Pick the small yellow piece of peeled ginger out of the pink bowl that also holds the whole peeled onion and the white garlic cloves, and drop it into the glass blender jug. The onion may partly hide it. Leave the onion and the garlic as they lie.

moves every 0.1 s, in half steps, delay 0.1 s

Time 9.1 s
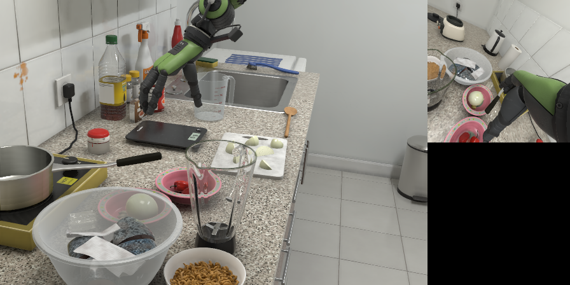C523 R484586505500600500414500449096t515488623i521606624m504606625r487607622e552487536

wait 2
Ri501500500r500489501
Ri502500500m501500500r500458494
Ri502500500m502500500r502437467
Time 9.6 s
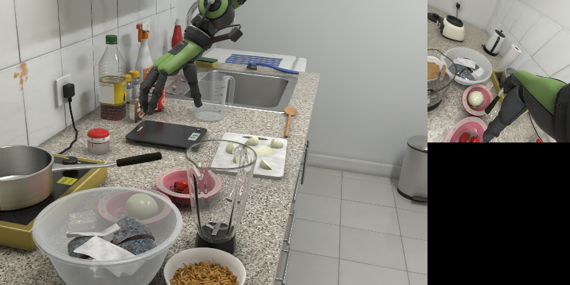C523 R484586505500600500414500449096t515488623i521606624m504606625r487604622e552487536

Rm502500500r503450448
Rr502479458
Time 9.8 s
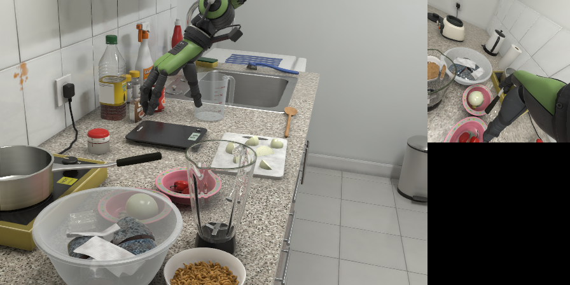C523 R484586505500600500414500449096t515488623i523605624m505606625r488561613e552487536

Rr501497480
Rr500499493
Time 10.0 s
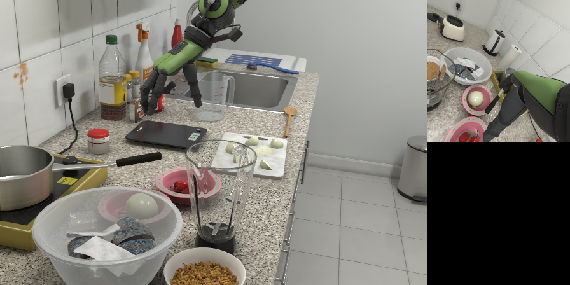C523 R484586505500600500414500449096t515488623i523606624m506606625r490540575e552487536

Rt500501500i500498501m500499500r500500495
R504498504499500510500t500509501i500488501m500491500
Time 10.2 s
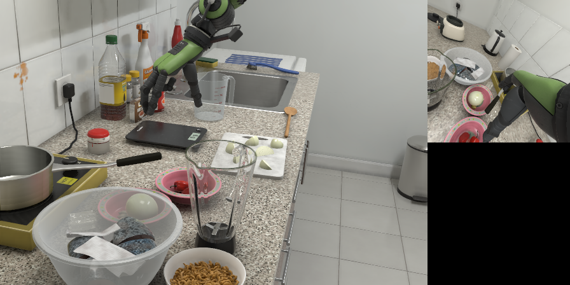C523 R484586505500600500414500449096t515488623i523606624m506606625r490540570e552487536

R511492511499500526500t500511501i500486501m500488500
R520488516499502534500t500514501i501489500m500488500
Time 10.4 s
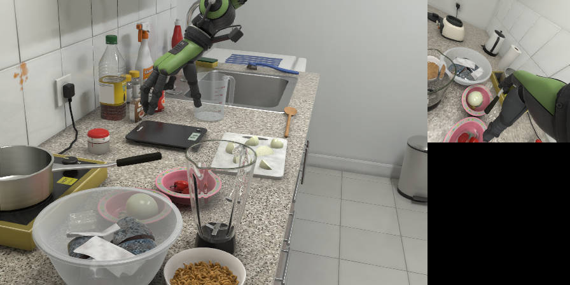C523 R484586505497600500414497449096t515491624i523601626m506604625r490540567e553487538

R526486518500504536500t500512500i501490500m500488500
R526486518500504536500t500513500i500489500m500488500
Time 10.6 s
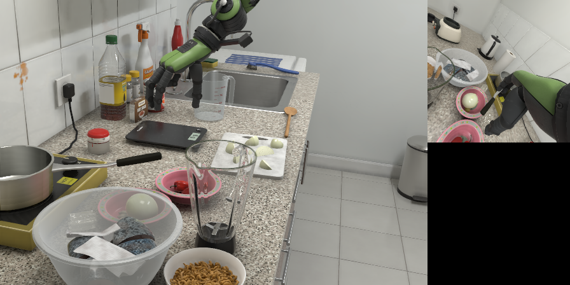C523 R485585507484599500415486449079t515500624i523591626m506595625r490540566e558489547

R524490516500506536500t500513500i500489500m500488500
R521500510497510532500t500512500i500489500m500488500
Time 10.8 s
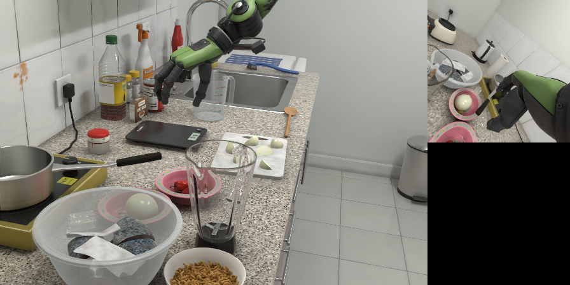C523 R488583509471596500417474451063t515507624i524585626m506587625r490540566e565496557

R514510503495512529500t500510500i500493500m500488500
R505524493492516525500t500502500i500494500m500495500
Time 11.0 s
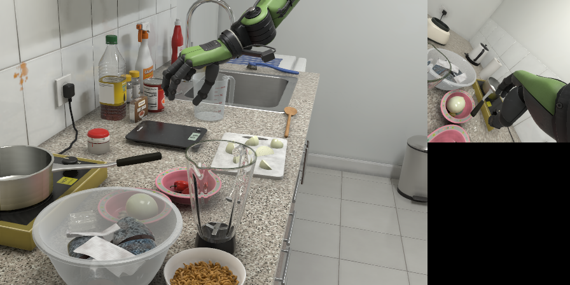C523 R489582511459591500419464454048t515515624i524578626m506579625r490540566e574509566

R494536482488520517500t500502500i500496500m500496500
R483550470485522510500t500499500i500499500m500499500
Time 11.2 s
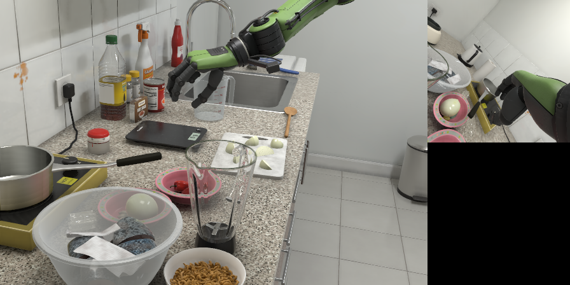C523 R490584511451587501420455460039t515519624i524574626m506573625r490540566e582529570

R472562457482526502500t500507499i500496499m500496499r500500499
R469566451479526492500t500503500i500499500m500499500
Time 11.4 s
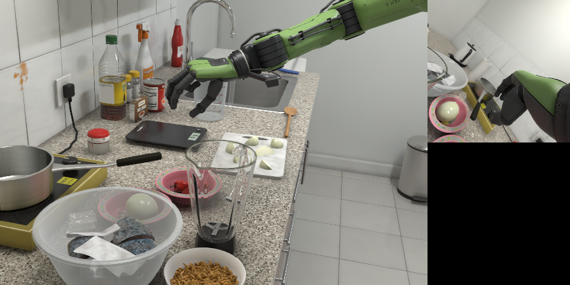C523 R488589508447585500419450470038t515519624i524572626m506572625r490540566e588549564

R469564455479526486500t500505499i500497499m500497499
R474558464480524484500t500499500i500501500m500501500
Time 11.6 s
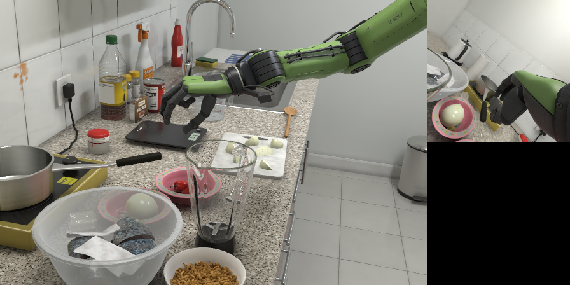C523 R485597502450586498415450482032t515523624i524570625m506570625r490540566e590566552

R479552470482524482500r500500501
R484548477486526477500
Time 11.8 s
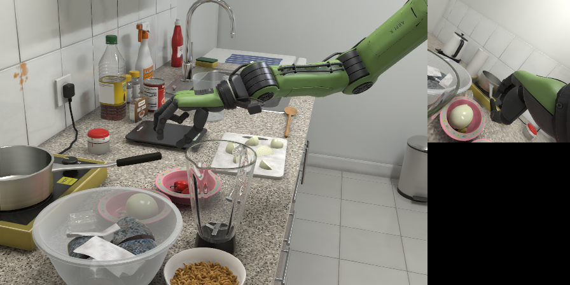C523 R483604498455589496411455494031t515524624i524569625m506570625r490540565e589573542

R486544481487526475500
R486538485491524475500
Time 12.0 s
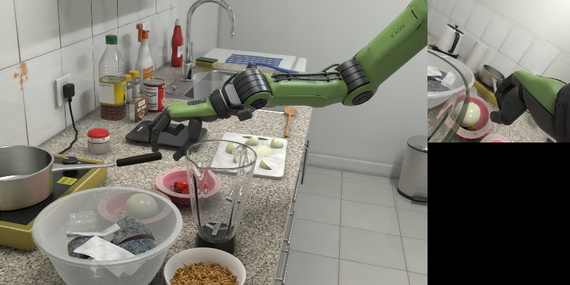C523 R481609495463593495407463505033t515522624i524571625m506571625r490540566e587577533

R489534491493524475500
R490526505496526476500
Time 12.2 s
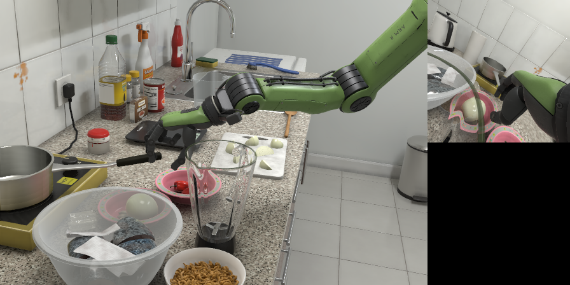C523 R480614493471596495405472515034t515522624i524571625m506571625r490540566e584579526

R488518523498528478500
R489508535498526482500
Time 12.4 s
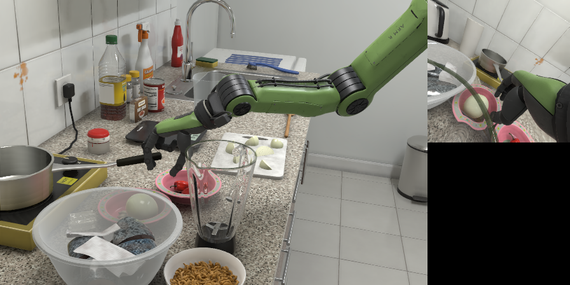C523 R479617493480598495405482525034t515522624i524571625m506571625r490540566e580578521

R488502541499524488500
R488498543499522494500
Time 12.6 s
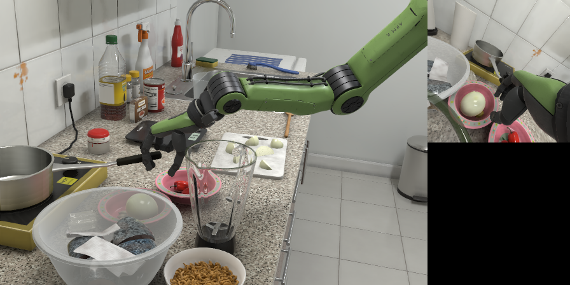C523 R478619497486599496407489534034t515522624i524571625m506571625r490540566e577577519

R486496544498522496500
R488500519493522493500
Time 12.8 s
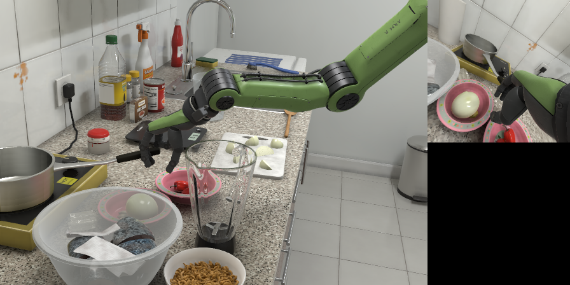C523 R477619501489599496410492542034t515522624i524571625m506571625r490540566e575575520

R490506481487522487500
R490518461484522483500
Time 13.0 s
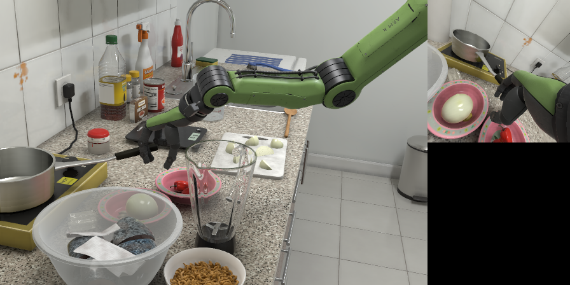C523 R475619504491599495413495550034t515522624i524571625m506571625r490540566e572573519

R488528463484522479500
R489534473486522479500
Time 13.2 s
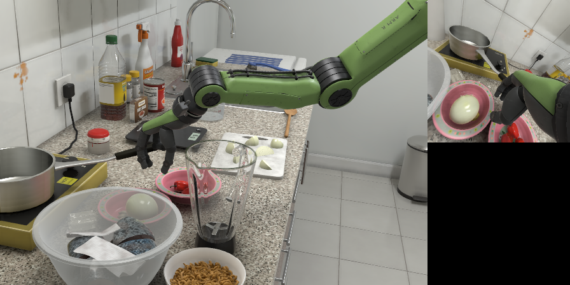C523 R475621500497599489418504557034t515522624i524571625m506571625r490540566e568572513

R490532483488520481500
R493520491493512489500
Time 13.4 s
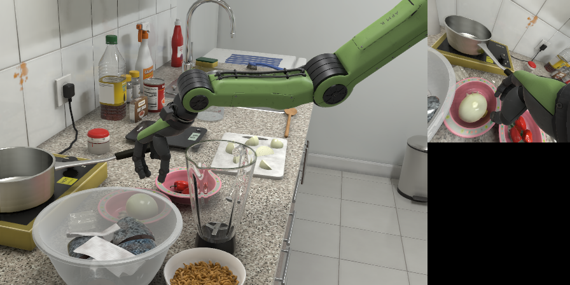C523 R474624496504599484424513563034t515522624i524571625m506571625r490540566e563568506

R498506496498504496500
hold
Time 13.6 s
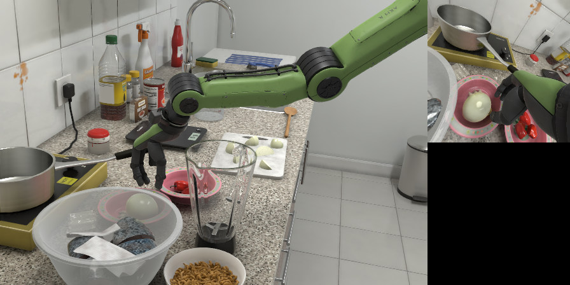C523 R473627494508598480428519567034t515522624i524571625m506571625r490540566e560564502

R502498502500500500500
hold
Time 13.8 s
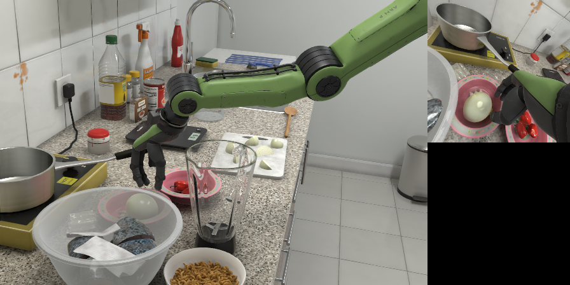C523 R473627494508598480428520567034t515522624i524571625m506571625r490540566e560564502

hold
R502510502500496504500
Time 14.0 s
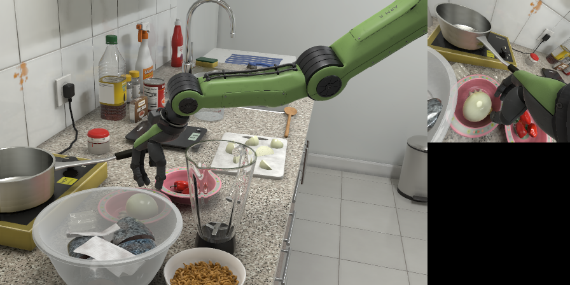C523 R473627495508598480428520567034t515522624i524571625m506571625r490540566e560564502

R504524502501490508500
R506532501503486510500
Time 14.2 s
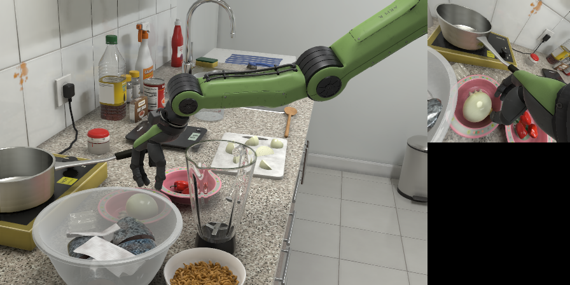C523 R473628495507598480427519566034t515522624i524571625m506571625r490540566e560565503

R504536500503484508500
R500534496502486504500
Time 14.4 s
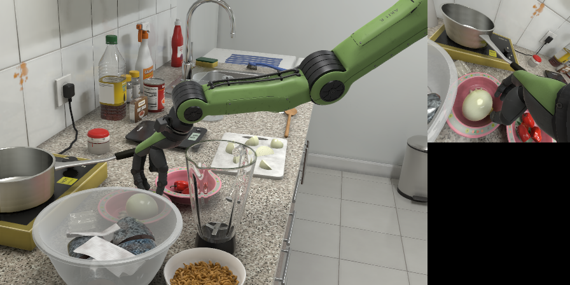C523 R474631495505598482423515562034t515522624i524571625m506571625r490540566e562567504

R497528492502486502500
R495522490502486504500
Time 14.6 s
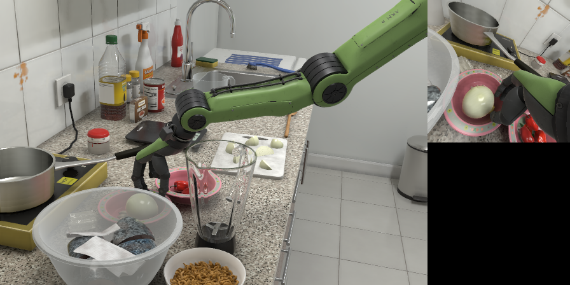C523 R474635495504598483420514558034t515522624i524571625m506571625r490540566e563567503

R497522494502488502500m500501501
R496518498502488502500
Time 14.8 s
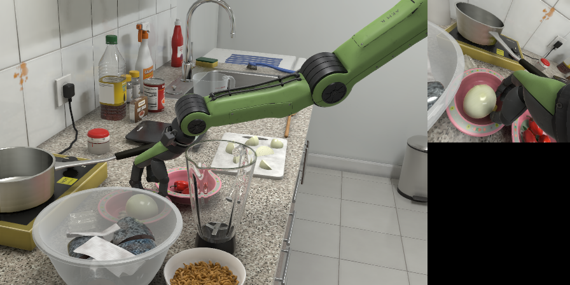C523 R473637494504599484416512554033t515522624i524571625m506570625r490540566e563567502

R494512501504484502500
R494510503506482503500t500503500i500499500m500499500r500500499
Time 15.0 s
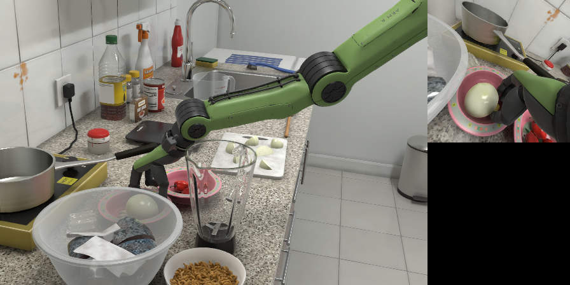C523 R473639494504599485414511550033t515522624i524571625m506571625r490540566e562567502

R494506503507482505500t500504500i500498500m500498499r500500497
R494504505509484505500
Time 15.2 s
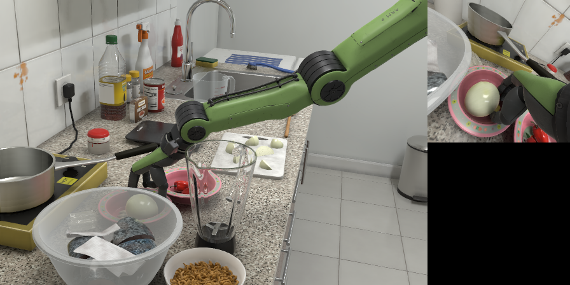C523 R472641494504599488411509544033t515523624i524571625m506571625r490540566e561566501

R494504505509484505500t500503500i500498500m500498500r500500497
R492504503506484503500r500501497
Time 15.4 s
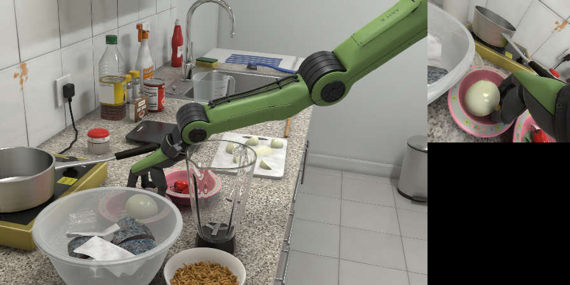C523 R471641495503600491408506538029t515525624i524569625m506569625r490540564e562566501

R492506501506486503500t500502500i500498500m500498500
R492504499505486506500t500502500i500498500m500498500
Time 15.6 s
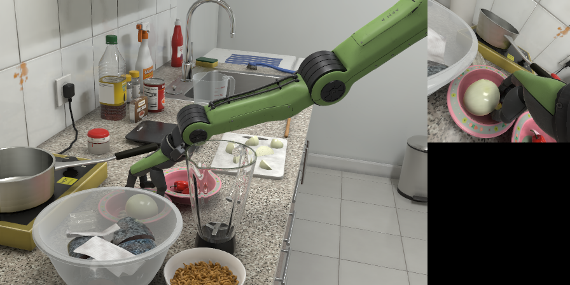C523 R471642495502600494406504533026t516527624i524568625m506568625r490540562e561566501

R494504499505488506500t500502500i500498500
R496502498504492502500t499499500i500500501m500501500r500499505
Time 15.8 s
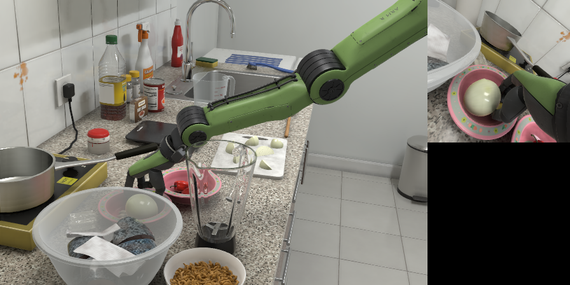C523 R470642495500600496404501528024t516528624i524567625m506567625r490541561e561565501

Ri500501500
R498498498
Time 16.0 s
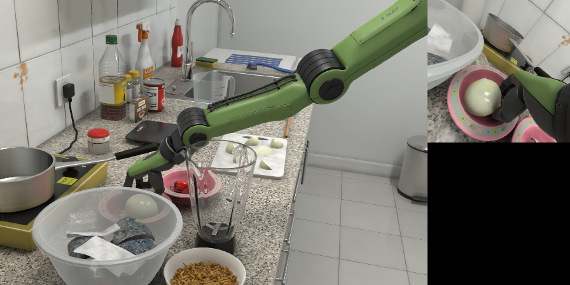C523 R469643495500600497403500524023t515528624i524567625m506566625r490541562e560565501

hold
Ri500499500
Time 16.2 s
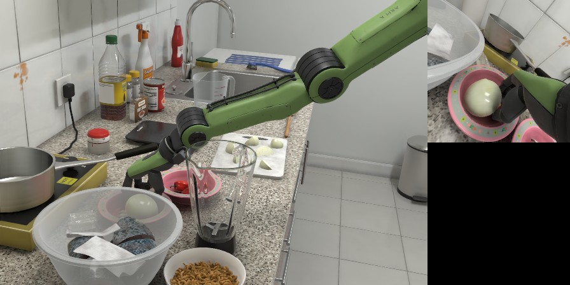C523 R469642495500600497403500524026t515527624i524567625m506568625r490540566e560564500

R500500500t501504500i500496500m500496500
R500502498
Rt500504500i500495500m500496500
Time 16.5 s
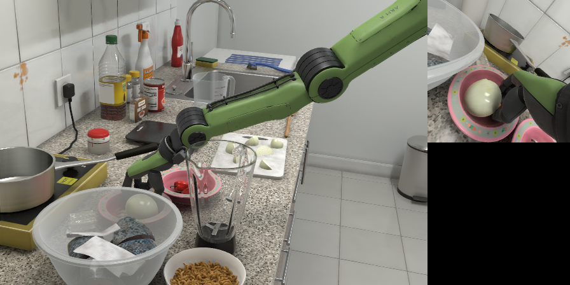C523 R469642495500600497403500524024t515527624i524566625m506567625r490540566e560564500

R500502498500500500500t500503500i500495500m500496500
Rt500503500i500495500m500496500
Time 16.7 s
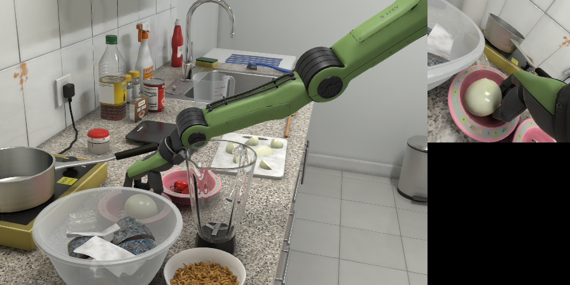C523 R469643495500600497403500524019t515530624i524563625m506564625r490540566e559564500

R500500500t500499500i500495500m500501500
Rt501501500i500499500m500499500
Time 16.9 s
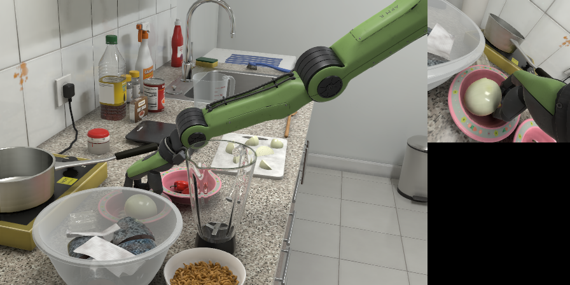C523 R469643495500600497403500524016t515530624i524560626m506562625r490540566e559564500

Rt501506498i499498499m500498499r500500498
Ri499500499r500500497
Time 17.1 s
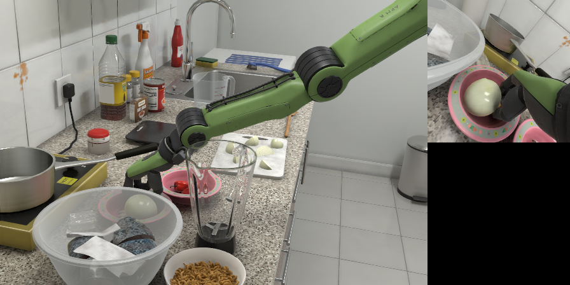C523 R469643495500600497403500524017t514529624i524559626m506563625r490540566e559564500

R500498502t501505499i500498499r500500497
R501494506504500498500r500500497
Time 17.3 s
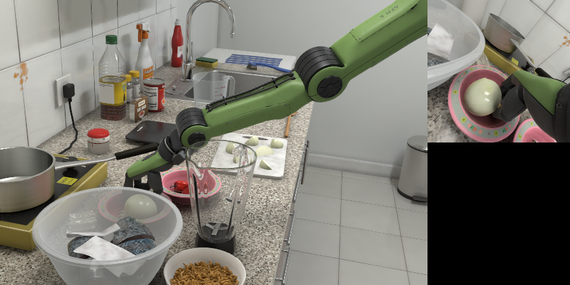C523 R469643495500600497403500524015t515531624i524560625m506562625r490540564e559564500

R501488508506498495500r500501498
R499482508505498493500r500501498
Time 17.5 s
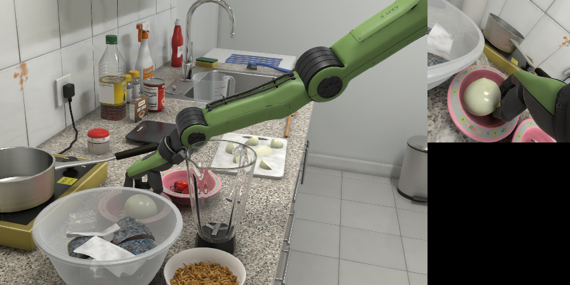C523 R469642495501600498403501524014t515532624i524560625m506562625r490540562e559564500

R499476506505500493500
R496468504505498493500
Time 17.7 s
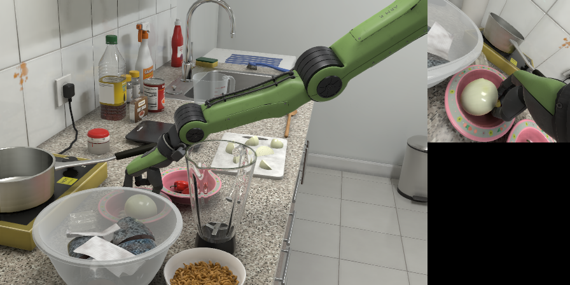C523 R469640496503600500403503523014t515532624i524560625m506561625r490541561e559563501

R496462502506498495500
R494454499506498499500
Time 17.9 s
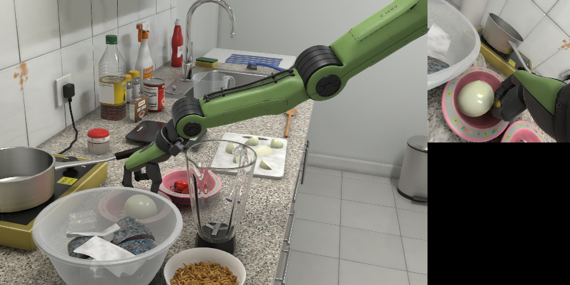C523 R469637497505600503403504523014t515532624i524560625m506561625r490541561e559563501

R496456496504498502500
R498464496502498504500
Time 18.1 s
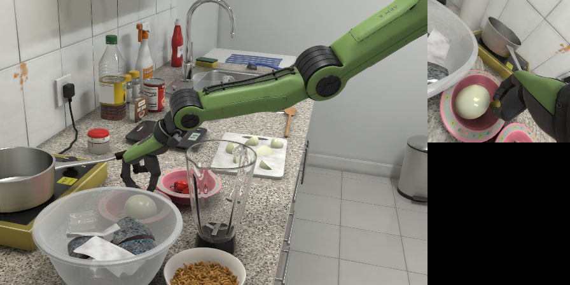C523 R468632497506600505403504522014t515532624i524560625m506561625r490541561e560564502

R498476496
hold
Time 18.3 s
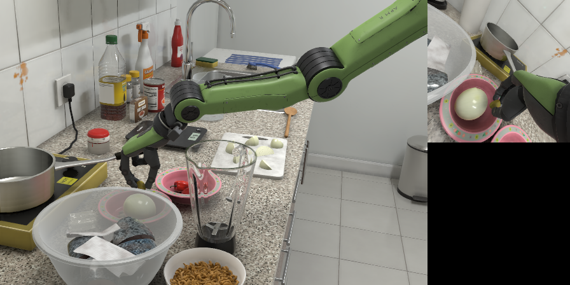C523 R467628497504600506402503522014t515532624i524560625m506561625r490541561e561565504

hold
R500500500
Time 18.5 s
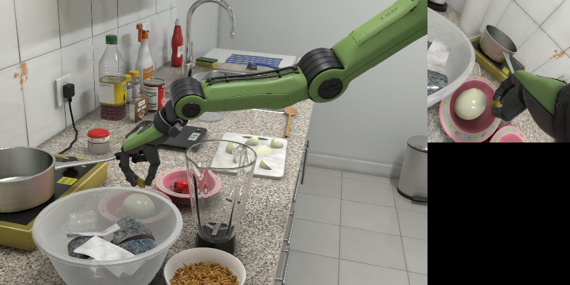C523 R467627497504600506402502522014t515532624i524560625m506561625r490541561e561565504

hold
hold
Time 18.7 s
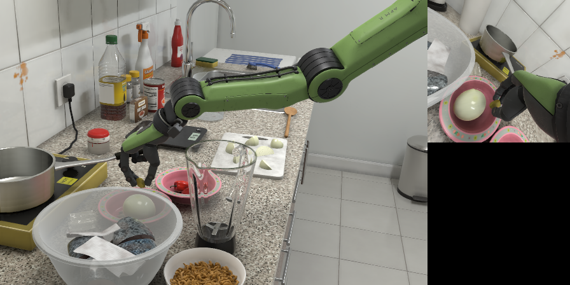C523 R467627497504600506402502522014t515532624i524560625m506561625r490541561e561565504

hold
hold
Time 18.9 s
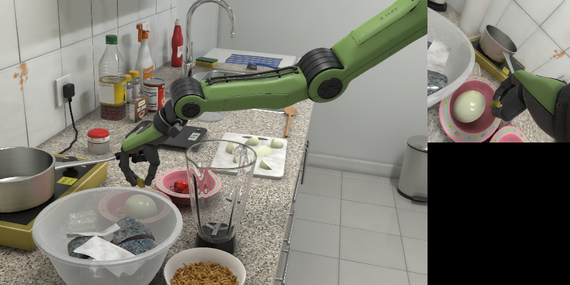C523 R467627497504600506402502522014t515532624i524560625m506561625r490541561e561565504

R502482496500498504500
R503464492501494510500
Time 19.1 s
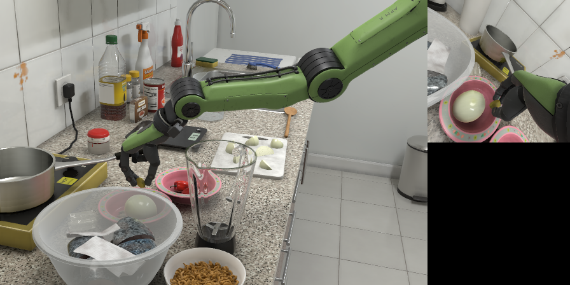C523 R467627497504600506402502522014t515532624i524560625m506561625r490541561e561565504

R509450487502490518500
R518442482501488526500
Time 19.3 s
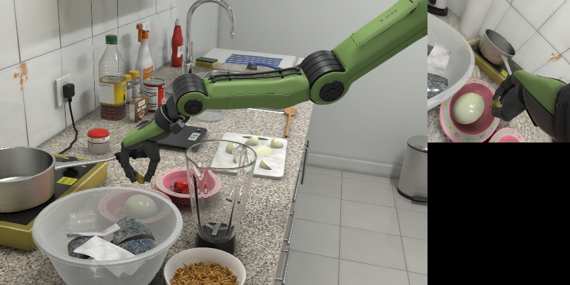C523 R467623496500600507402499520014t515532624i524560625m506561625r490541561e563568506

R526440479499484530500
R530442479499482530500t499504499i499496499m500499500
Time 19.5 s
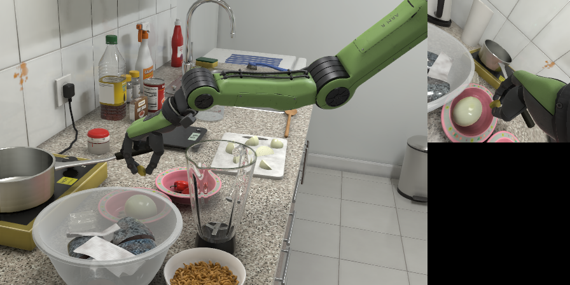C523 R469617494490599507402489515014t515532624i524560625m506561625r490541561e568572511

R534444477497480530500t499505499r500500499
R540444476497478530500t500505499m500498500
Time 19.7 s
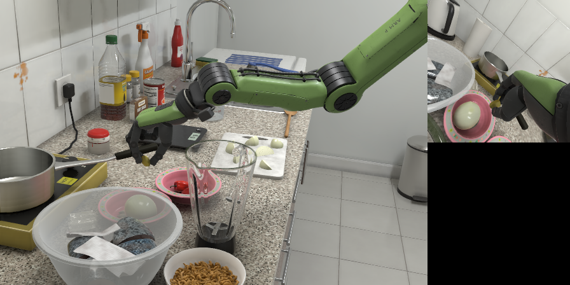C523 R472610492478597505403478509014t515532624i524560625m506561625r490541561e574575517

R548440473497476528500
R551436469499474528500r500501499
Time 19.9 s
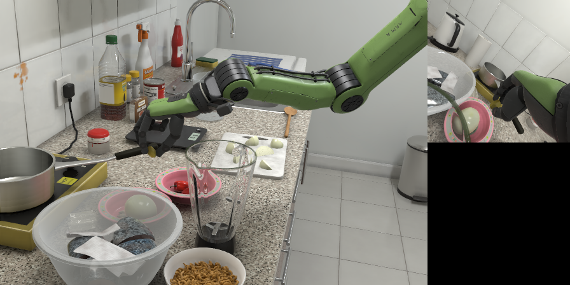C523 R475604489467594502406467501014t514532624i524560625m506561625r490541560e579577523

R559432462500474524500
R566432455502476520500
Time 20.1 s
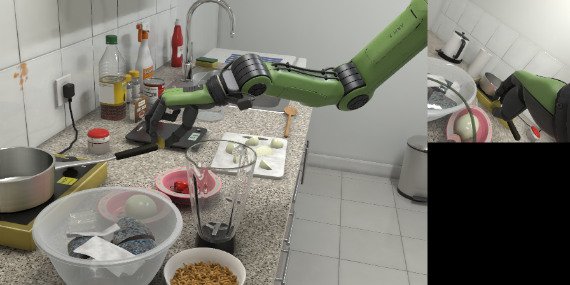C523 R480596486457590498410457492014t514532624i524560625m506561625r490541559e584577530

R575448448501476514500
R581472444503478508500
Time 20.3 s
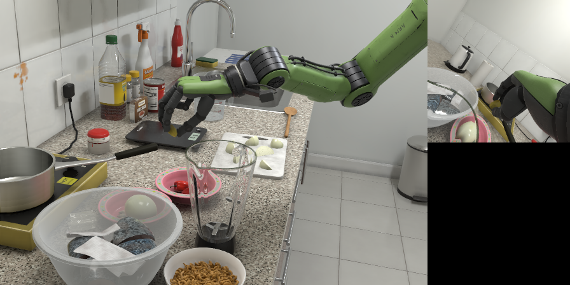C523 R487588482450586494415450484014t514532624i524559625m506561625r490542559e588577535

R573502449502480502500
R564528455500484498500
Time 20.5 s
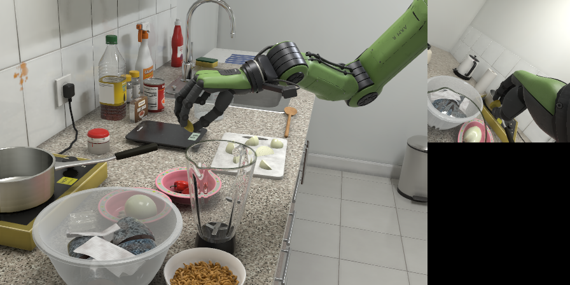C523 R496584476448585491418447476014t514532624i524559625m506561625r490542559e591578536

R551538465500488496500
R537536472500490496500t501504499i499497499m500499499
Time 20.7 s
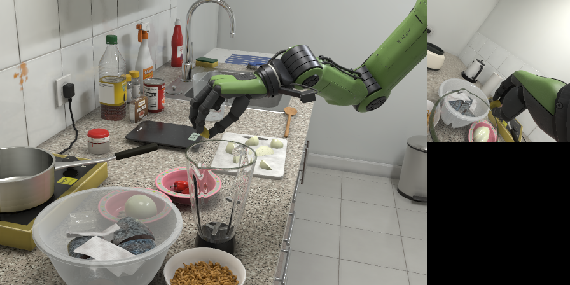C523 R503587471449585488420448471014t514532624i524559625m506561625r490542559e596581535

R528530479500492496500r500499501
R523524486
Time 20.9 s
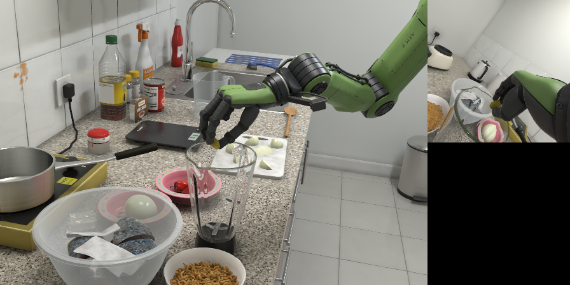C523 R507590468450586486421448468014t514532624i524560625m506561625r490542559e600583533

R513514493m500499500
hold
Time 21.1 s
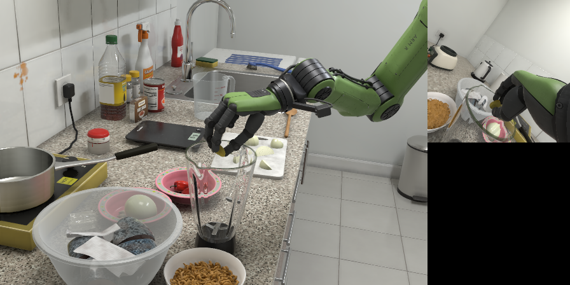C523 R510593466451586485420449467014t514532624i524560625m506561625r490541560e603585532

R502502500
R502500500500500500500
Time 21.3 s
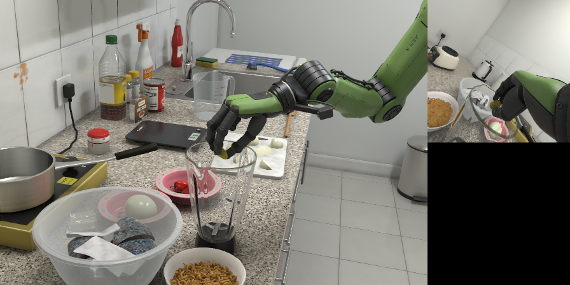C523 R510594466452586485420450466014t514532624i524560625m506561625r490541560e603585532

Rt501503500i499498500
Rt500501500i500499500m500499500
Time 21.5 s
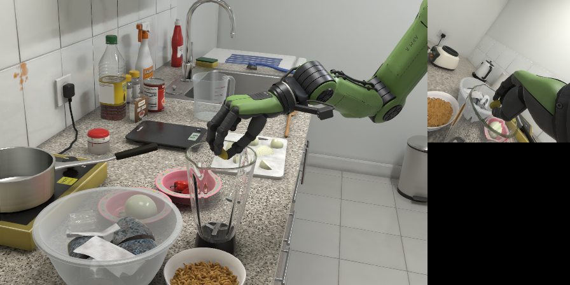C523 R510594466452586485420450466014t514532624i524560625m506561625r490541560e604585532

Rt500499500i500501500m500501500
Rt500498500i500502500m500503500
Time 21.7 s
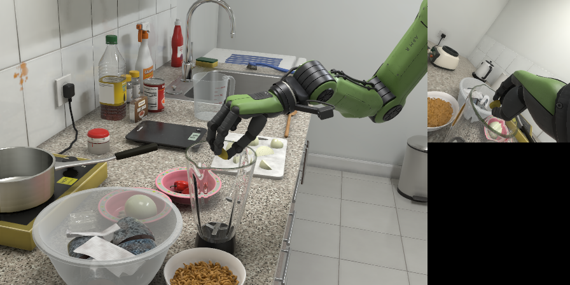C523 R510594466452586485420450466014t514531625i524560626m506561625r490541560e604585532

Rt500497500i500504500m500504500
Rt500497500m500504500
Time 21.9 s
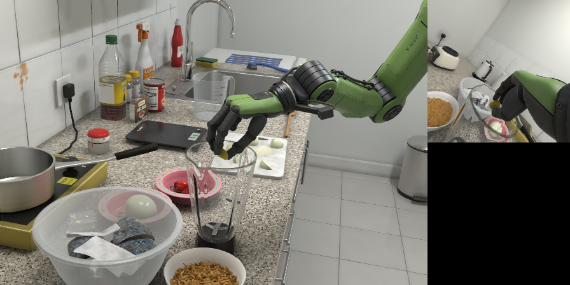C523 R510594466452586485420450466017t514530624i524561626m506562625r490541560e604585532

Ri500504500r500499503
Rr500499504
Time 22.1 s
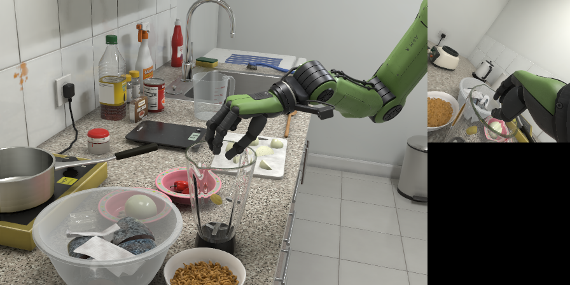C523 R510594466452586485420450466021t514528625i524563626m506565625r490541560e604585532

R500498500t501498500i500504500m500503500r500499504
R504488500498500502500t501489500i500511500m500511500r500500503
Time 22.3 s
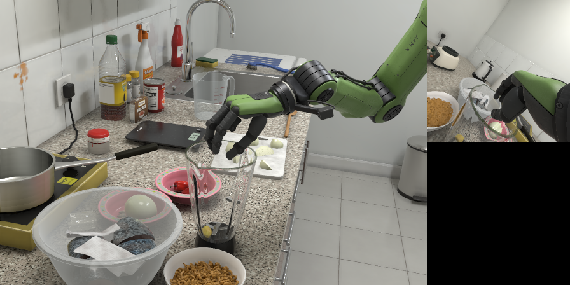C523 R510594466452586485420450466023t514527624i524565626m506566625r490540562e604585532

R508474501496498504500t501487500i500513500m500513500r500500502
R517460504494498505500t500490500
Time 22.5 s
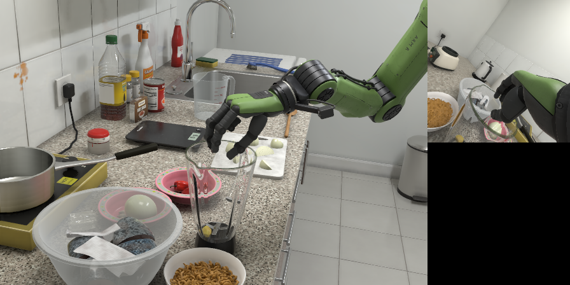C523 R511592466451586484421449467031t515524625i524570626m506570625r490540564e603585533

R525452510494498505500m500504500r500500501
R540444514494494505500
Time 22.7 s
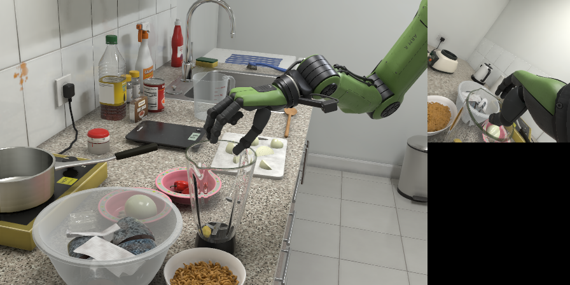C523 R512588466450585482422447467048t515516625i524578626m506579625r490540565e603583536

R552442517494492505500
R556452517496490500500
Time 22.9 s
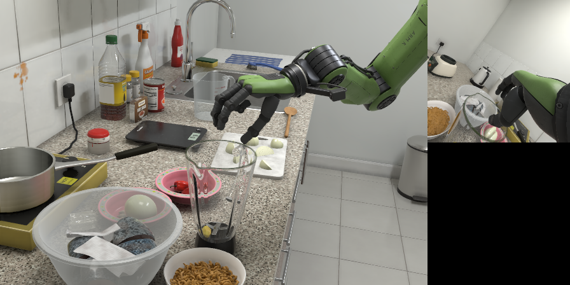C523 R516582468449583479424445467050t515515625i524579626m506579625r490540566e602579543

R554466515498488496500
R547478511499488494500
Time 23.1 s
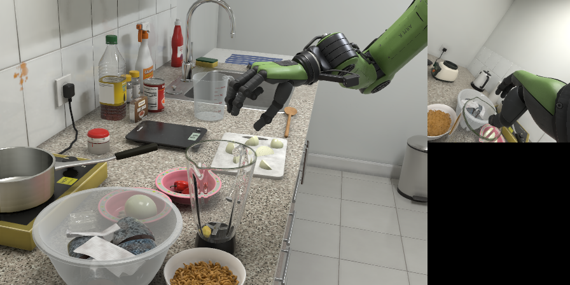C523 R522576470449583476425444465050t515514625i524579626m506579625r490540566e600571552

R537486508501490492500
R520494504501494494500
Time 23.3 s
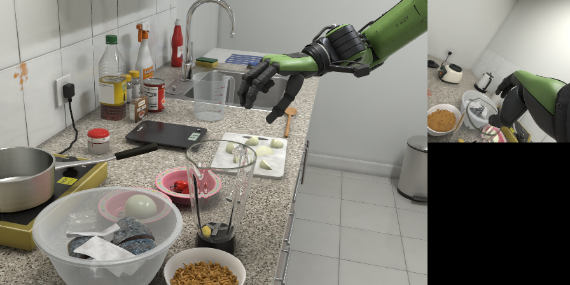C523 R528574471452584474426445462050t515514625i524579626m506579625r490540566e598561561

hold
hold
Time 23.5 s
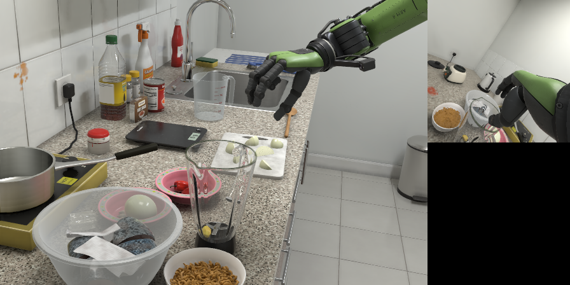C523 R530573472454585473425447460050t515514625i524579626m506579625r490540566e595554565

hold
hold
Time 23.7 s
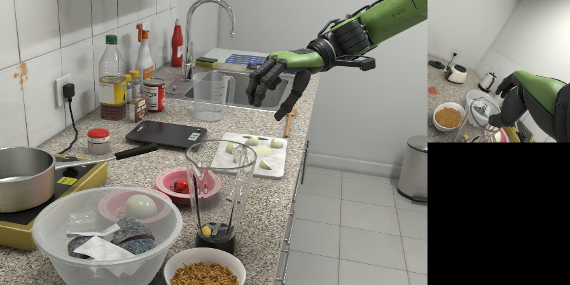C523 R530573472455585473425447459050t515514625i524579626m506579625r490540566e595553565

hold
hold
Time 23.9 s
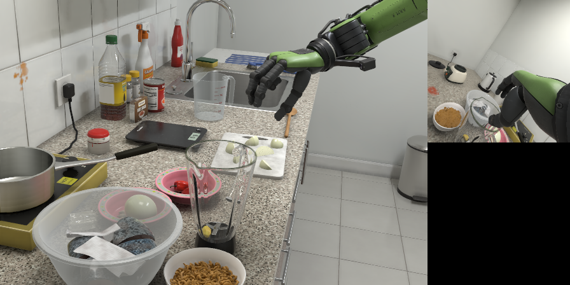C523 R530573472455585473425447459050t515514625i524579626m506579625r490540566e595553565

hold
hold
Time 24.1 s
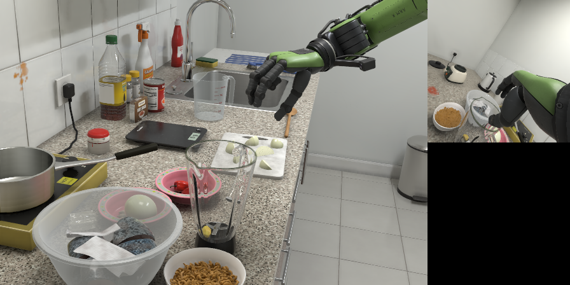C523 R530573472455585473425447459050t515514625i524579626m506579625r490540566e595553565

hold
hold
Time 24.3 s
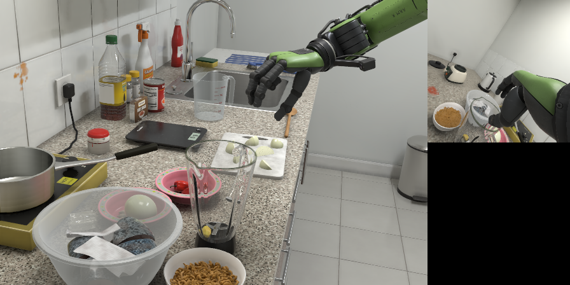C523 R530573472455585473425447459050t515514625i524579626m506579625r490540566e595553565

done
